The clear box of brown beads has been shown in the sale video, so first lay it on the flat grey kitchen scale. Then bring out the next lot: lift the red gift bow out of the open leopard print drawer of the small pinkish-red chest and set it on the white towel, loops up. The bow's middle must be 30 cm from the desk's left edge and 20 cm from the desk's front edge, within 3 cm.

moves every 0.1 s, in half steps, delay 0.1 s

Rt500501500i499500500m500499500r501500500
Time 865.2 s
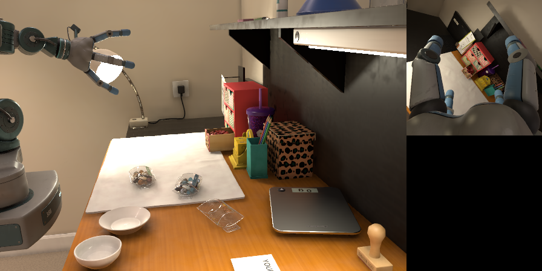C515 R430523552582529549550504413160t500407658i593500658m500593658r407500658e344497460

Rt500506500i502500498m500501498r501500499
Rt500519505m500501499r516500505
Rt500521505i500500499m500499500r516500505
Rt500520503i497500500m500496500r516500504
Rt500513500i496500501r516500503
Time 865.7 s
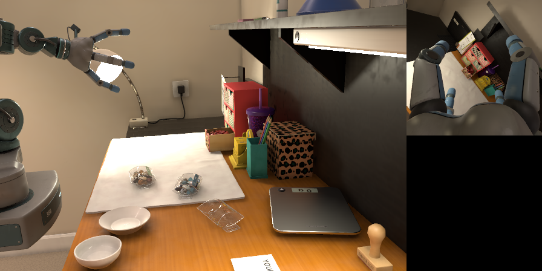C515 R430523552582529549550504413151t500423662i594500656m500593657r418500661e344497460

Rt500510499i495500501m500496501r516500503
Rt500510498i495500501m500494501r516500502
Rt500510498i495500501m500494501r516500501
Rt500510497i495500500r516500500
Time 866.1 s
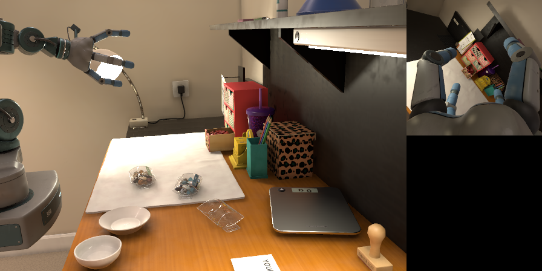C515 R430523552582529549550504413130t500439661i589500657m500588658r436500664e344497460

Rt500508497i495500500m500495500r516500499
Ri495500500m500495500r516500499
Ri494500500m500495500r516500498
Ri494500500m500495500r516500497
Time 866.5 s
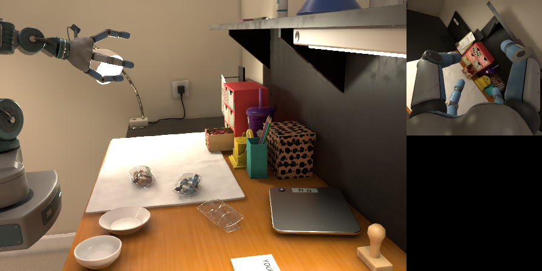C515 R430523552582529549550504413111t500450658i583500658m500581658r455500664e344497460

Ri494500500m500495500r516500496e512502496
Ri494500500m500495500r515500496e529506491
Rm500495500r515500495e542508489
Ri497500500m500495499r515500494e547506491
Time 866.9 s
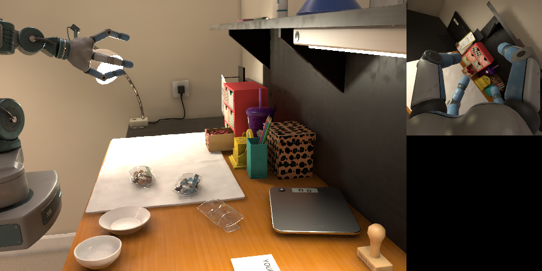C515 R430523552582529549550504413105t500451657i576500658m500575658r473500660e347497459

Rr514500494e550504492
Rr514500493e550504496
Rr514500492e551504498
Rr513500492e546502501
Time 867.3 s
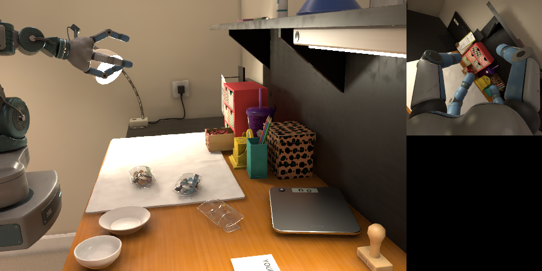C515 R430523552582529549550504413101t500451657i573500658m500570657r488500655e358499457

R505504493497502504500r513500491
R514514479494502510500r512500490e515512485
R521524464493504517500r512500490
R531532452489504522500r511500489
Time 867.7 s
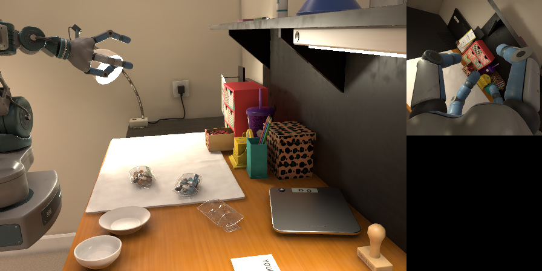C515 R431525550582533548549504413100t500451657i573500658m500570657r506500643e364500456

R534538445486504525500r510500489
R540542438485506531500r509500489
R541546433484506534500r507500490
R543546432484506534500r505500492
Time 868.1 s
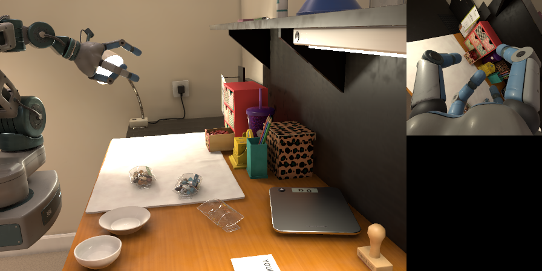C515 R438533539576551541545505411100t500451657i573500658m500570657r518500631e365506450

R545546431484508534500r503500493
R544548434484508534500r502500494
R543548432484506534500r501500494
R545550431486506533500r501500495
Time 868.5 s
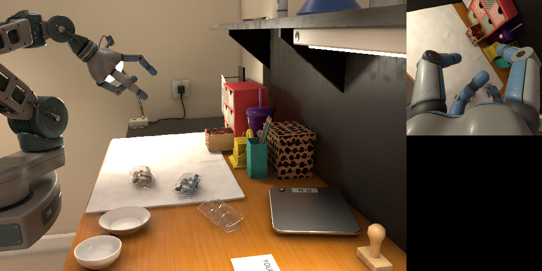C515 R447544524563572530539504408100t500451657i573500658m500570657r523500621e367508449

R539554429486508533500r501500495
R531562427485508531500r501500495
R518552440488506524500r501500495e528480492
R506534465494504514500r500500495e519490490
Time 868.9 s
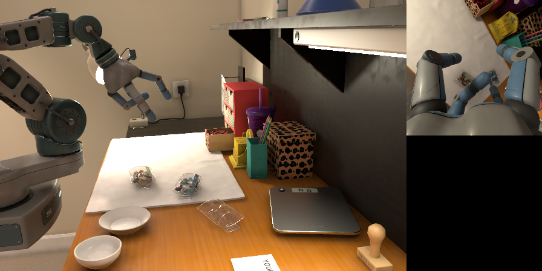C515 R454556509545587518534502406100t500451657i573500658m500570657r524500615e374504448

R499518485497502506500r500500495e512496489
R498512492r500500495e519498481
R498512492499502503500r500500495e531498470
R499512489499502503500r500500495e544498463
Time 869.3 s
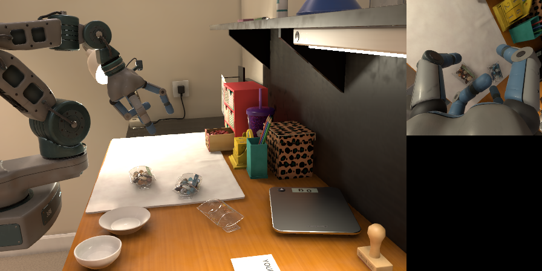C515 R455562504539591514532501405100t500451657i573500658m500570657r525500609e378502445

R500514491497502504500r500500495e569490452
R500514491r499500495e597482444
R497512490499500503500r499500495e600476442
R494512489499500503500r499500495e571480462
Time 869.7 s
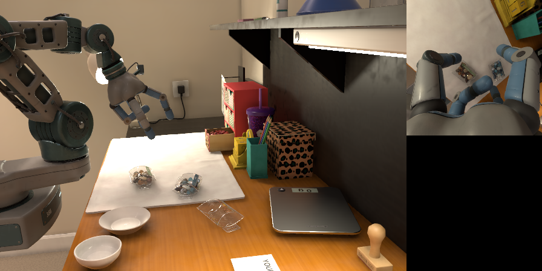C515 R455565502537592513530501405100t500451657i573500658m500570657r524500603e392500435

R495512491e534488482
R494516492497500504500e521488489
R487522489e538478482
R481530485498502501500e545474478
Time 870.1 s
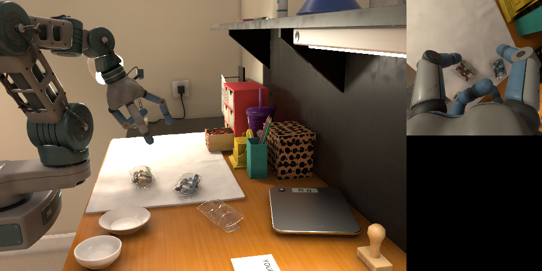C515 R454568499535593512530501405100t500451657i573500658m500570657r524500599e403497429

R476534485500504500500e533476485
R471534488e520478491
R465536489501502497500e514474497
R464532492e510482502
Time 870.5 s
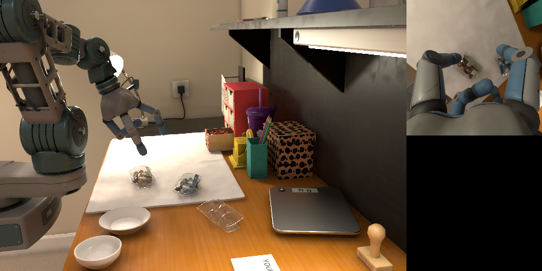C515 R450574497536593510528500404100t500451657i573500658m500570657r524500599e410492425

R469526496501500497500e502488504
R481516499e499494503
R490506498e497498499
Re498500496
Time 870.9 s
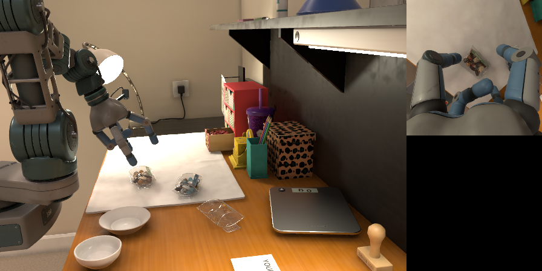C515 R443580495538592510527499404100t500451657i573500658m500570657r524500599e412489427

hold
hold
R505512502
R512528505
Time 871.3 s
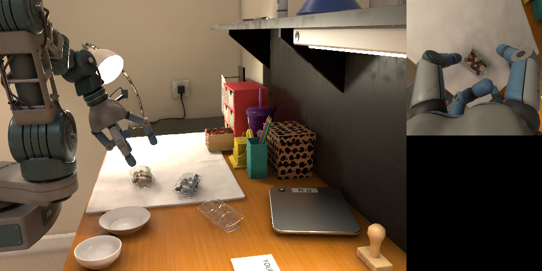C515 R443580495538592510527500404100t500451657i573500658m500570657r524500599e411489426

R517540507
R517544507
R516542505
R514536504503500501500e488494536
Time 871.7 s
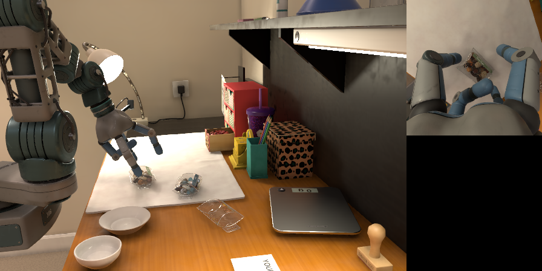C515 R446589497538592510527499404100t500451657i573500658m500570657r523500599e410487433

R512528505e490498528
R508520502e495502521
R506512503
R502504499
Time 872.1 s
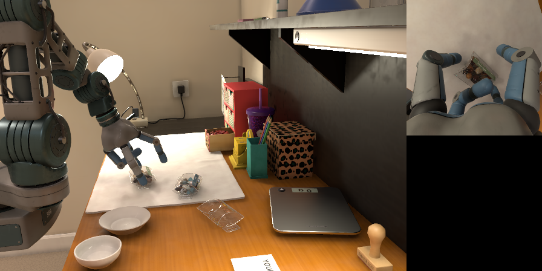C515 R448595498537592510527500404100t500451657i573500658m500570657r523500599e408487440

hold
R500500500
Rt500504500m500496500
Rt500511501m500489501
Rm500489501
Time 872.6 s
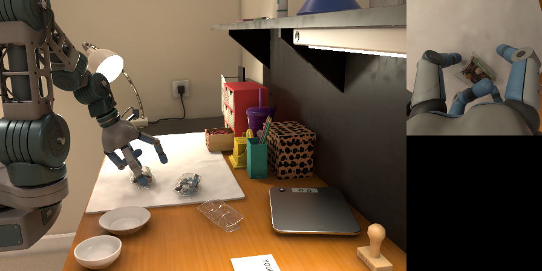C515 R448595498537592511527500404099t500451657i573500658m500570657r523500599e408487441

Rt500510500m500489500
Rm500489500
Rm500489500
Rt500503499m500489499
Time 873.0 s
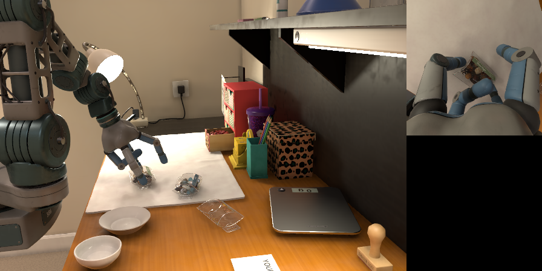C515 R448595497537592511527500404075t500463658i573500658m500558658r523500599e408487441

Rt500505499m500489499
Rt500507498
Rt500510497m500490499
Rt500511496
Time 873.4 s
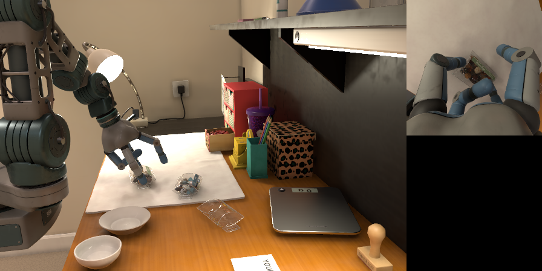C515 R448595497537592511527500404073t500463658i573500658m500555658r523500599e408487441

Rt500513496
hold
hold
R502490499
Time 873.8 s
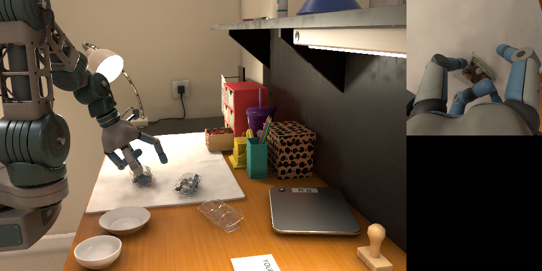C515 R448595498537592511527500404072t500467657i573500658m500558658r523500599e408487441

R504474498
R507460496e484500470
R508452494e481500469
R505452493e485500472
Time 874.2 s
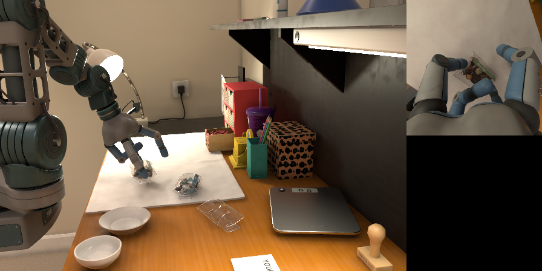C515 R449590497537592511527501404072t500467657i573500658m500559658r523500599e407487437

R505456497
R504472500
R504488498499500498500
hold
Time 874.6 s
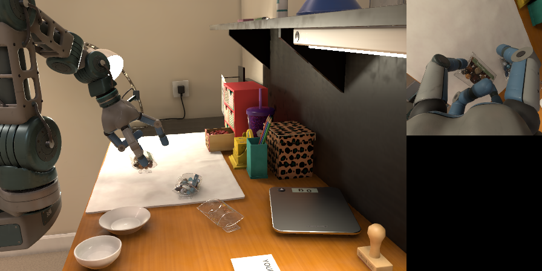C515 R450581496537592511527501404072t500468657i573500658m500559658r523500599e405486431

hold
R525500487500502500500
R550500471
R568498457500502500500
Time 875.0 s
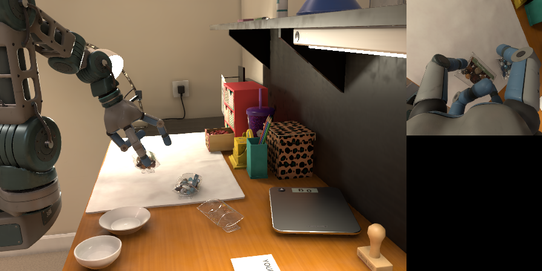C515 R452581495538592510527500404072t500468657i573500658m500559658r523500599e404486431

R577498452499504498500
R585498448501504497500
R589498446501504497500
R590498443501504497500
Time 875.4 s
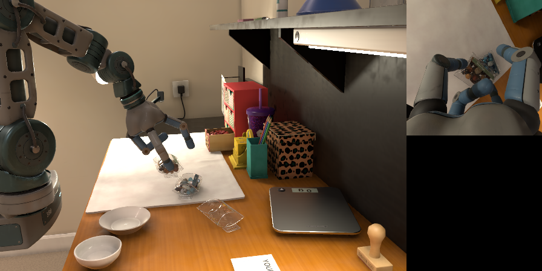C515 R471581484539592510524500403072t500468657i573500658m500559658r523500599e404487431

R589498446501504497500
R590498448500504496500
R589498446500504496500
R589498446501504497500
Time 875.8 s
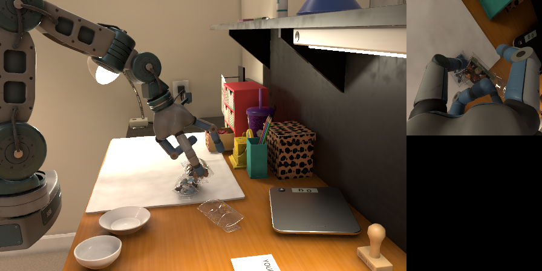C515 R488581474540591509522500402072t500468657i573500658m500559658r523500599e409487433

R591498445501506497500
R591498445
R589498446500504496500
R587498447500504496500
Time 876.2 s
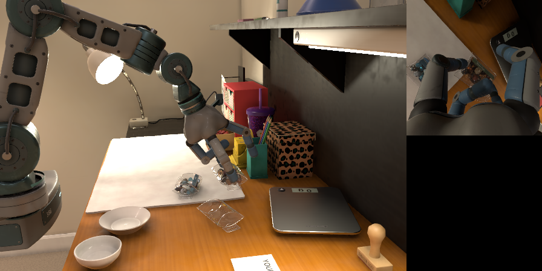C515 R509581460541591508519500402072t500468657i573500658m500559658r523500599e420490434

R588498448500504496500
R590498448501504497500
R587498447501504497500e561536488
R582502450501504497500
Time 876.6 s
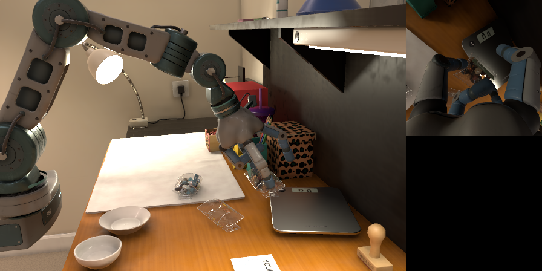C515 R528580449543590507516500401072t500468657i573500658m500559658r523500599e432495433

R574506456500504496500
R564516466
R550526471501502497500
R538532478
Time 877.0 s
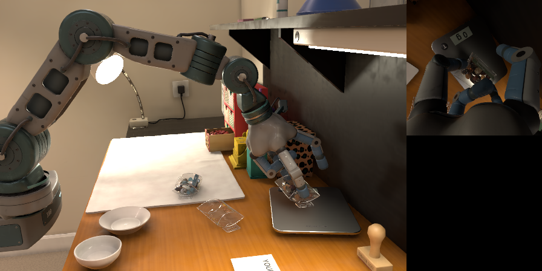C515 R543583440544590506514500401072t500468657i573500658m500559658r523500599e445503431

R526534484
R516530492
R509522495
R504512500
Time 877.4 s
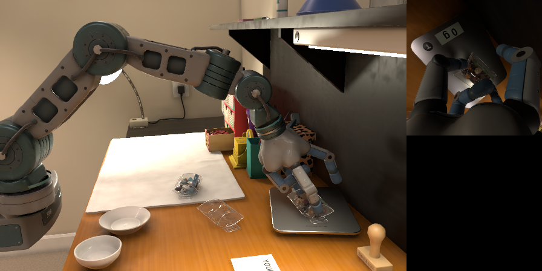C515 R548590436544589506513500401072t500468657i573500658m500559658r523500599e451508430

R500504500
hold
hold
Rt500496501m500511499
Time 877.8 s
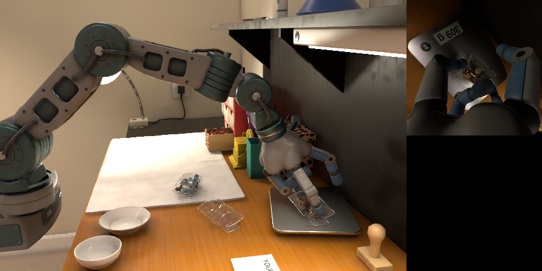C515 R549590436545589506513500401072t500468657i573500658m500559658r523500599e451508430

Rt500493502
Rt500492502m500511499
Rt500497501m500507500
Rt500502499m500501500
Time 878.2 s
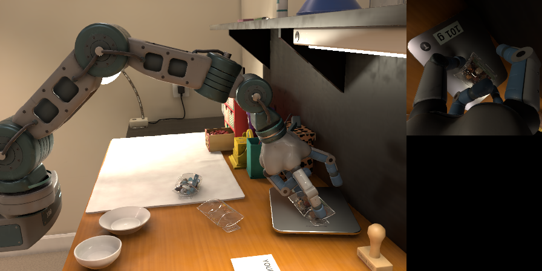C515 R549591436545589506513500401087t500462659i573500658m500568657r523500599e452509430

Rt500504499m500499500
Rm500498500
Rt500502500
Rm500499500
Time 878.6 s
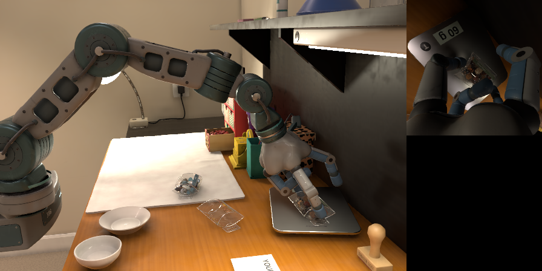C515 R549591436545589506513500401086t500464658i573500658m500569657r523500599e452509430

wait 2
R500496504
R498488508
R490472507
R481456503
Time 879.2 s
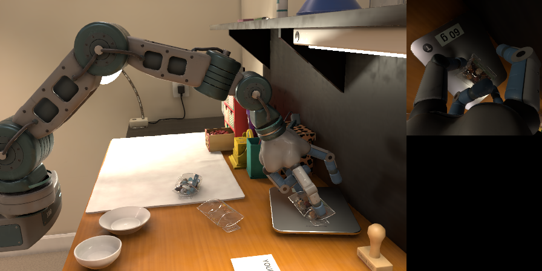C515 R548589438545589506513500401085t500465658i573500658m500569657r523500599e451508430

R464448508501502502500
R444452518504504503500
R424464532506504506500
R411476541506504508500
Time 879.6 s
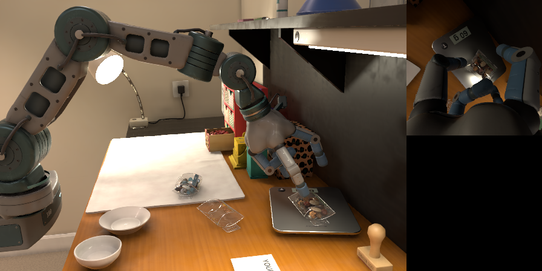C515 R539579440544589507511502401085t500465658i573500658m500569657r523500599e443501430

R407482547507504510500
R406486548509506509500
R409488555509506509500
R414490564507504510500e445482500
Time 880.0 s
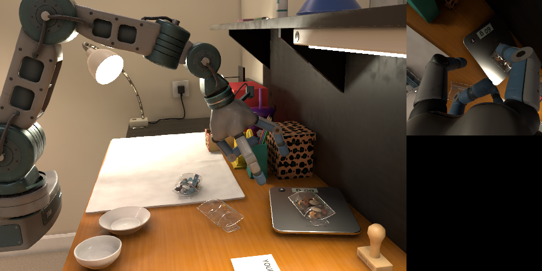C515 R519575450540591510507508401085t500465658i573500658m500569657r523500599e428493431

R423492573507504510500
R429496579509506509500
R440498591509504509500
R449500595507504510500
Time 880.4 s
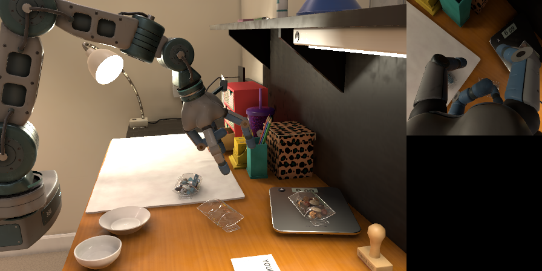C515 R503574466535592514503514401085t500465658i573500658m500569657r523500599e418489432

R456502596507504510500
R460504599506504508500
R461504600508504507500
R462502602508504507500
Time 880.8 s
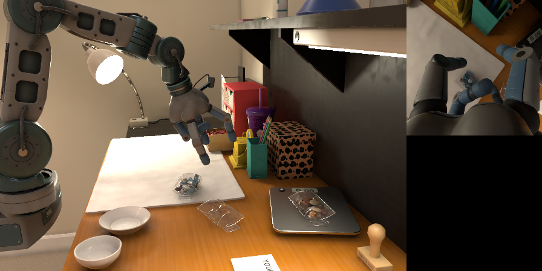C515 R494574487531593518499519402085t500465658i573500658m500569657r523500599e417489437

R462502599508504507500
R462504599506504506500
R462504599506504506500
R462504599508504507500
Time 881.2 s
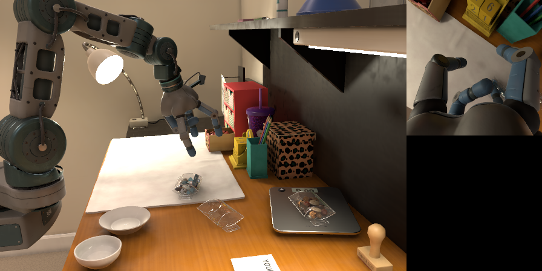C515 R486575509527594521494524403085t500465658i573500658m500569657r523500599e419489446

R465502600508504507500
R470504600507504505500
R483506604507502505500e523520560
R498508603507502505500
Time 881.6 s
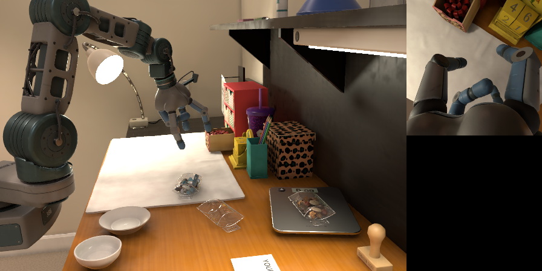C515 R479576531523594525490528405085t500465658i573500658m500569657r523500599e423490457

R517508595506502503500
R531510588504502503500
R542510570
R546510557
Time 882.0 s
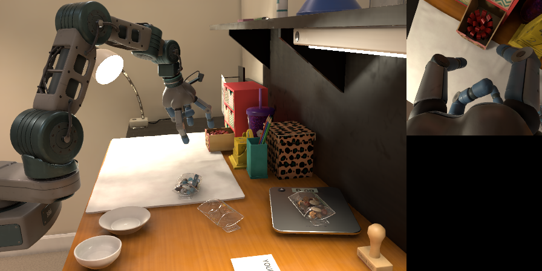C515 R483578550520594528488530406085t500465658i573500658m500569657r523500599e430496473

R544508544
R538506534
R532504526
R524502519
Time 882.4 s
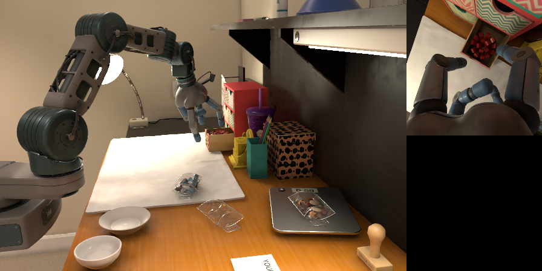C515 R491579559520594528488531406085t500465658i573500658m500569657r523500599e436501483

R514502509502500499500
hold
hold
hold
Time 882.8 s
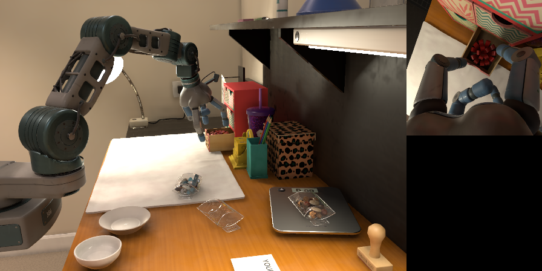C515 R494580561521594528488531406085t500465658i573500658m500569657r523500599e439503486

R507512501
R514524501502500499500
R515530503
R509528500
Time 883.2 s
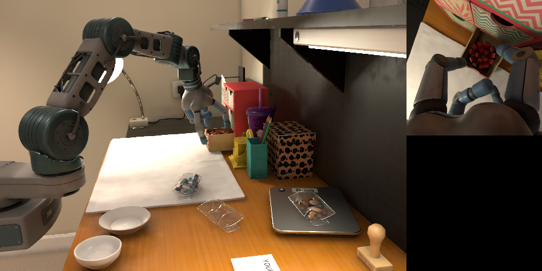C515 R496583561521593529488532406085t500465658i573500658m500569657r523500599e440504487

R505524502
R504522498
R502518499
R500514500
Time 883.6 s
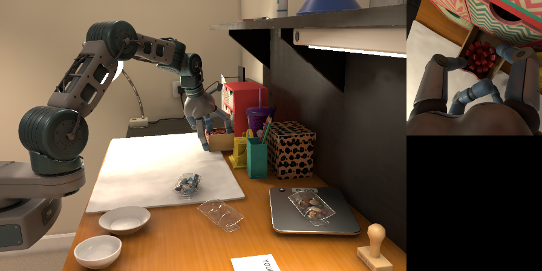C515 R497588561521593529488532406085t500465658i573500658m500569657r523500599e441506488

hold
R500502500
Rt500501499i499500500
R500500500501500502500i498500500
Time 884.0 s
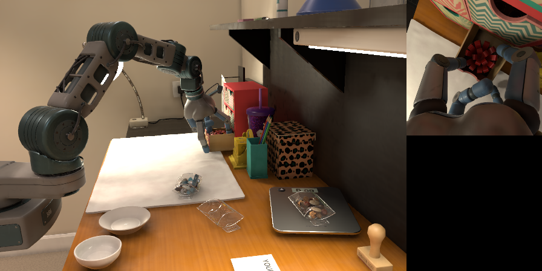C515 R497590561521593529488532406085t500465658i573500657m500569657r523500599e441507488

Ri497500500
hold
Ri489500500
Ri486500501
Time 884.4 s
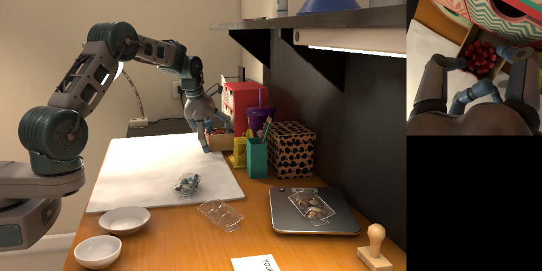C515 R497590561521593530488532406084t500466657i572500657m500569657r523500599e442507488

hold
Rt500500501i488500501
Rt500502501
Rt500504500
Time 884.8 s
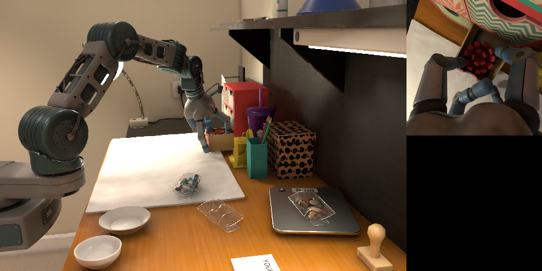C515 R497589561521593530488532406087t500463658i569500658m500569657r523500599e442507488

Rt500506499
hold
hold
hold
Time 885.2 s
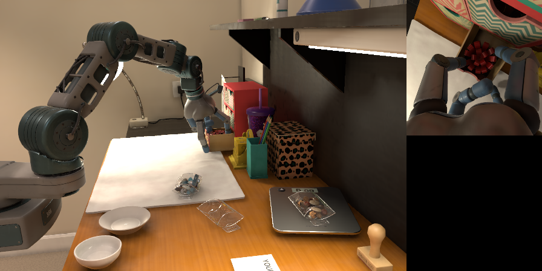C515 R497589562521593530488533406085t500464659i569500658m500569657r523500599e441507488

R502492499
R502480499
R501464502
R498456501
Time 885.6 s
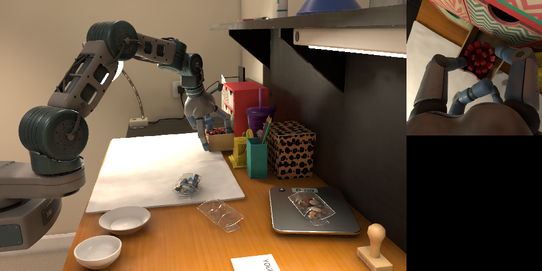C515 R497587561520593530488532406085t500465659i569500658m500569657r523500599e441506487

R500454500
R500454500
R500456500
R500464500
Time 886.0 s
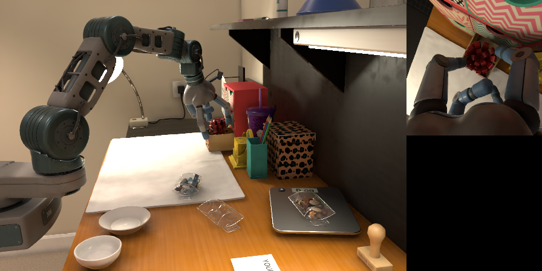C515 R497577561521593530488533406085t500465659i569500658m500569657r523500599e440504486

R500478500
hold
hold
hold
R480500488
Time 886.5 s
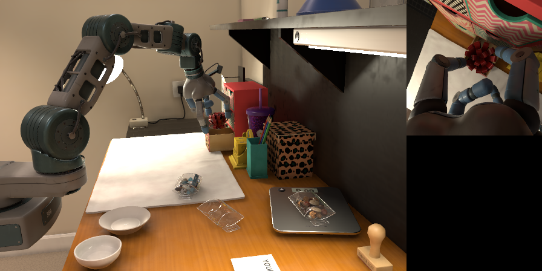C515 R497573561521593530488532406085t500465659i569500658m500569657r523500599e439502486

R456500473
R438496460
R431498455e458474443
R422502451500496500500
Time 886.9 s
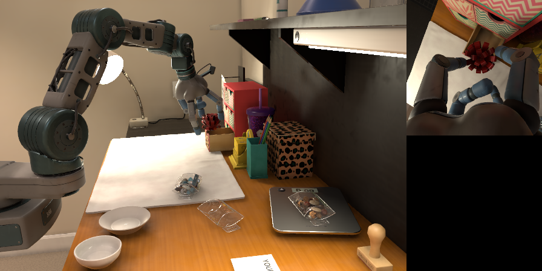C515 R489573557521593530488533406085t500465659i569500658m500569657r523500599e434498480

R417508447500492500500
R415518448498486501500
R421526449498480501500
R428530454499478503500
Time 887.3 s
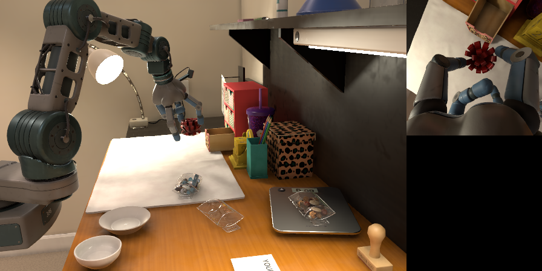C515 R474574547520593531492533406085t500465659i569500658m500569657r523500599e424493466

R435532460499480503500
R448536466498482501500
R459538474498486501500
R473540483
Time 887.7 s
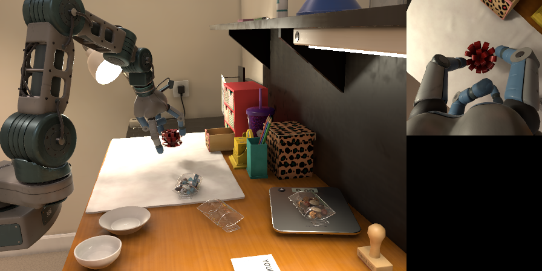C515 R458582537515593533507533406085t500465659i569500658m500569657r523500599e419490458

R483536489501496502500
R489530492
R494522497
R497512499
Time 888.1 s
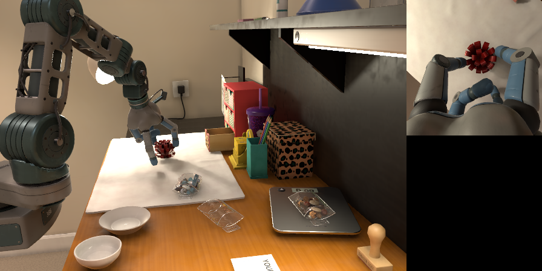C515 R454589534513593534511533406085t500465659i569500658m500569657r523500599e419490457

hold
hold
hold
Rt500500499i506500500
Rt500500498
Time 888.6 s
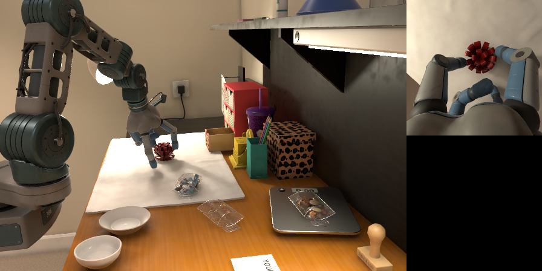C515 R453591534513593534511533406085t500465658i569500658m500569657r523500599e419491458

Rt500500497i507500500
Ri506500500
Rt500500501
Ri505500500
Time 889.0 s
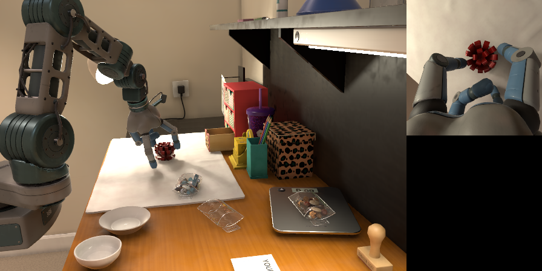C515 R453591534513593534511533406084t500465656i577500658m500569657r523500599e419491458

Ri505500500
Ri505500500
Ri504500500
hold
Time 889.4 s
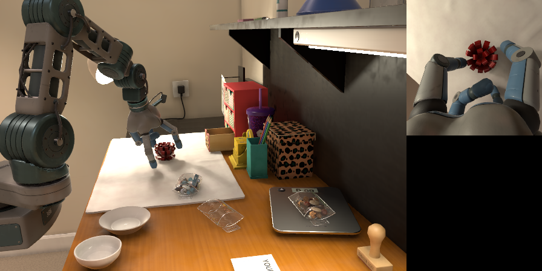C515 R453591534513593534511533406085t500465657i583500658m500569657r523500599e419491458

hold
R494488501t500476500i474500500m500490500r469500543
R488474504t500464500i486500500m500502500r410500559
R489450501t500458500i502500499m500516500r405500552
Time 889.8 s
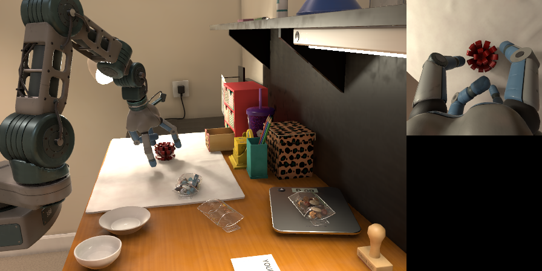C515 R452589535513593534511533406093t500453658i574500659m500565657r513500621e418490457

R494434492t500462499i521500500m500525501r408500521
R494424476t500475499i520500500r447500501
R495426464i513500499m500514499r472500497
R492436459498500501500i506500499
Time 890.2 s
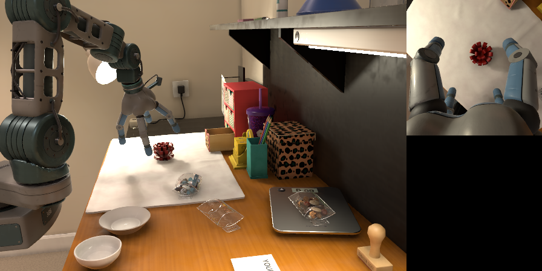C515 R451575531513593534511533406160t500408658i590500658m500588658r413500659e415488450

R490448460
R491460466
R495468473
R499482485
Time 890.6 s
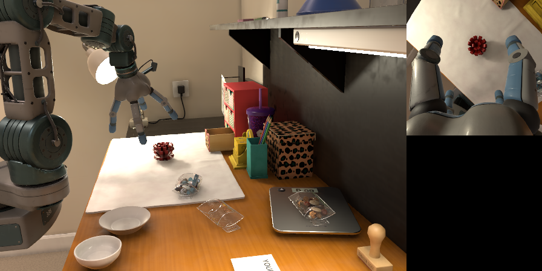C515 R449565524513593534511533406160t500406657i594500658m500594657r406500658e410487440

hold
R500500500
hold
hold
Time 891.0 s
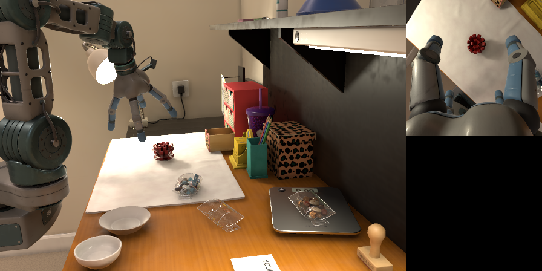C515 R449563522513593533511532406160t500406657i594500658m500594657r406500658e409486438

hold
hold
hold
hold
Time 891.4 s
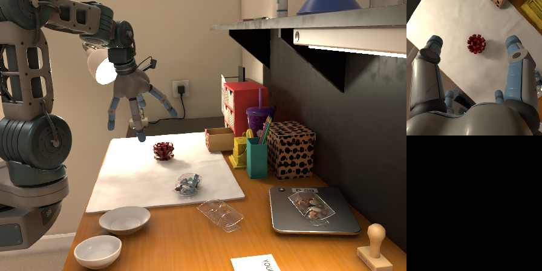C515 R449563522513593533511532406160t500406657i594500658m500594657r406500658e409486438

hold
hold
hold
hold
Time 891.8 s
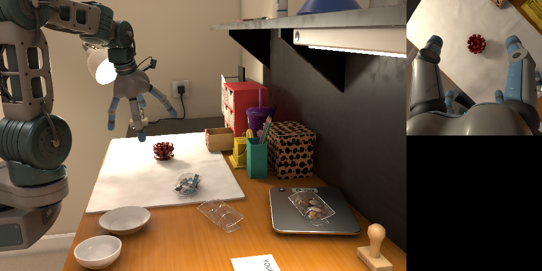C515 R449563522513593533511532406160t500406657i594500658m500594657r406500658e409486438

done
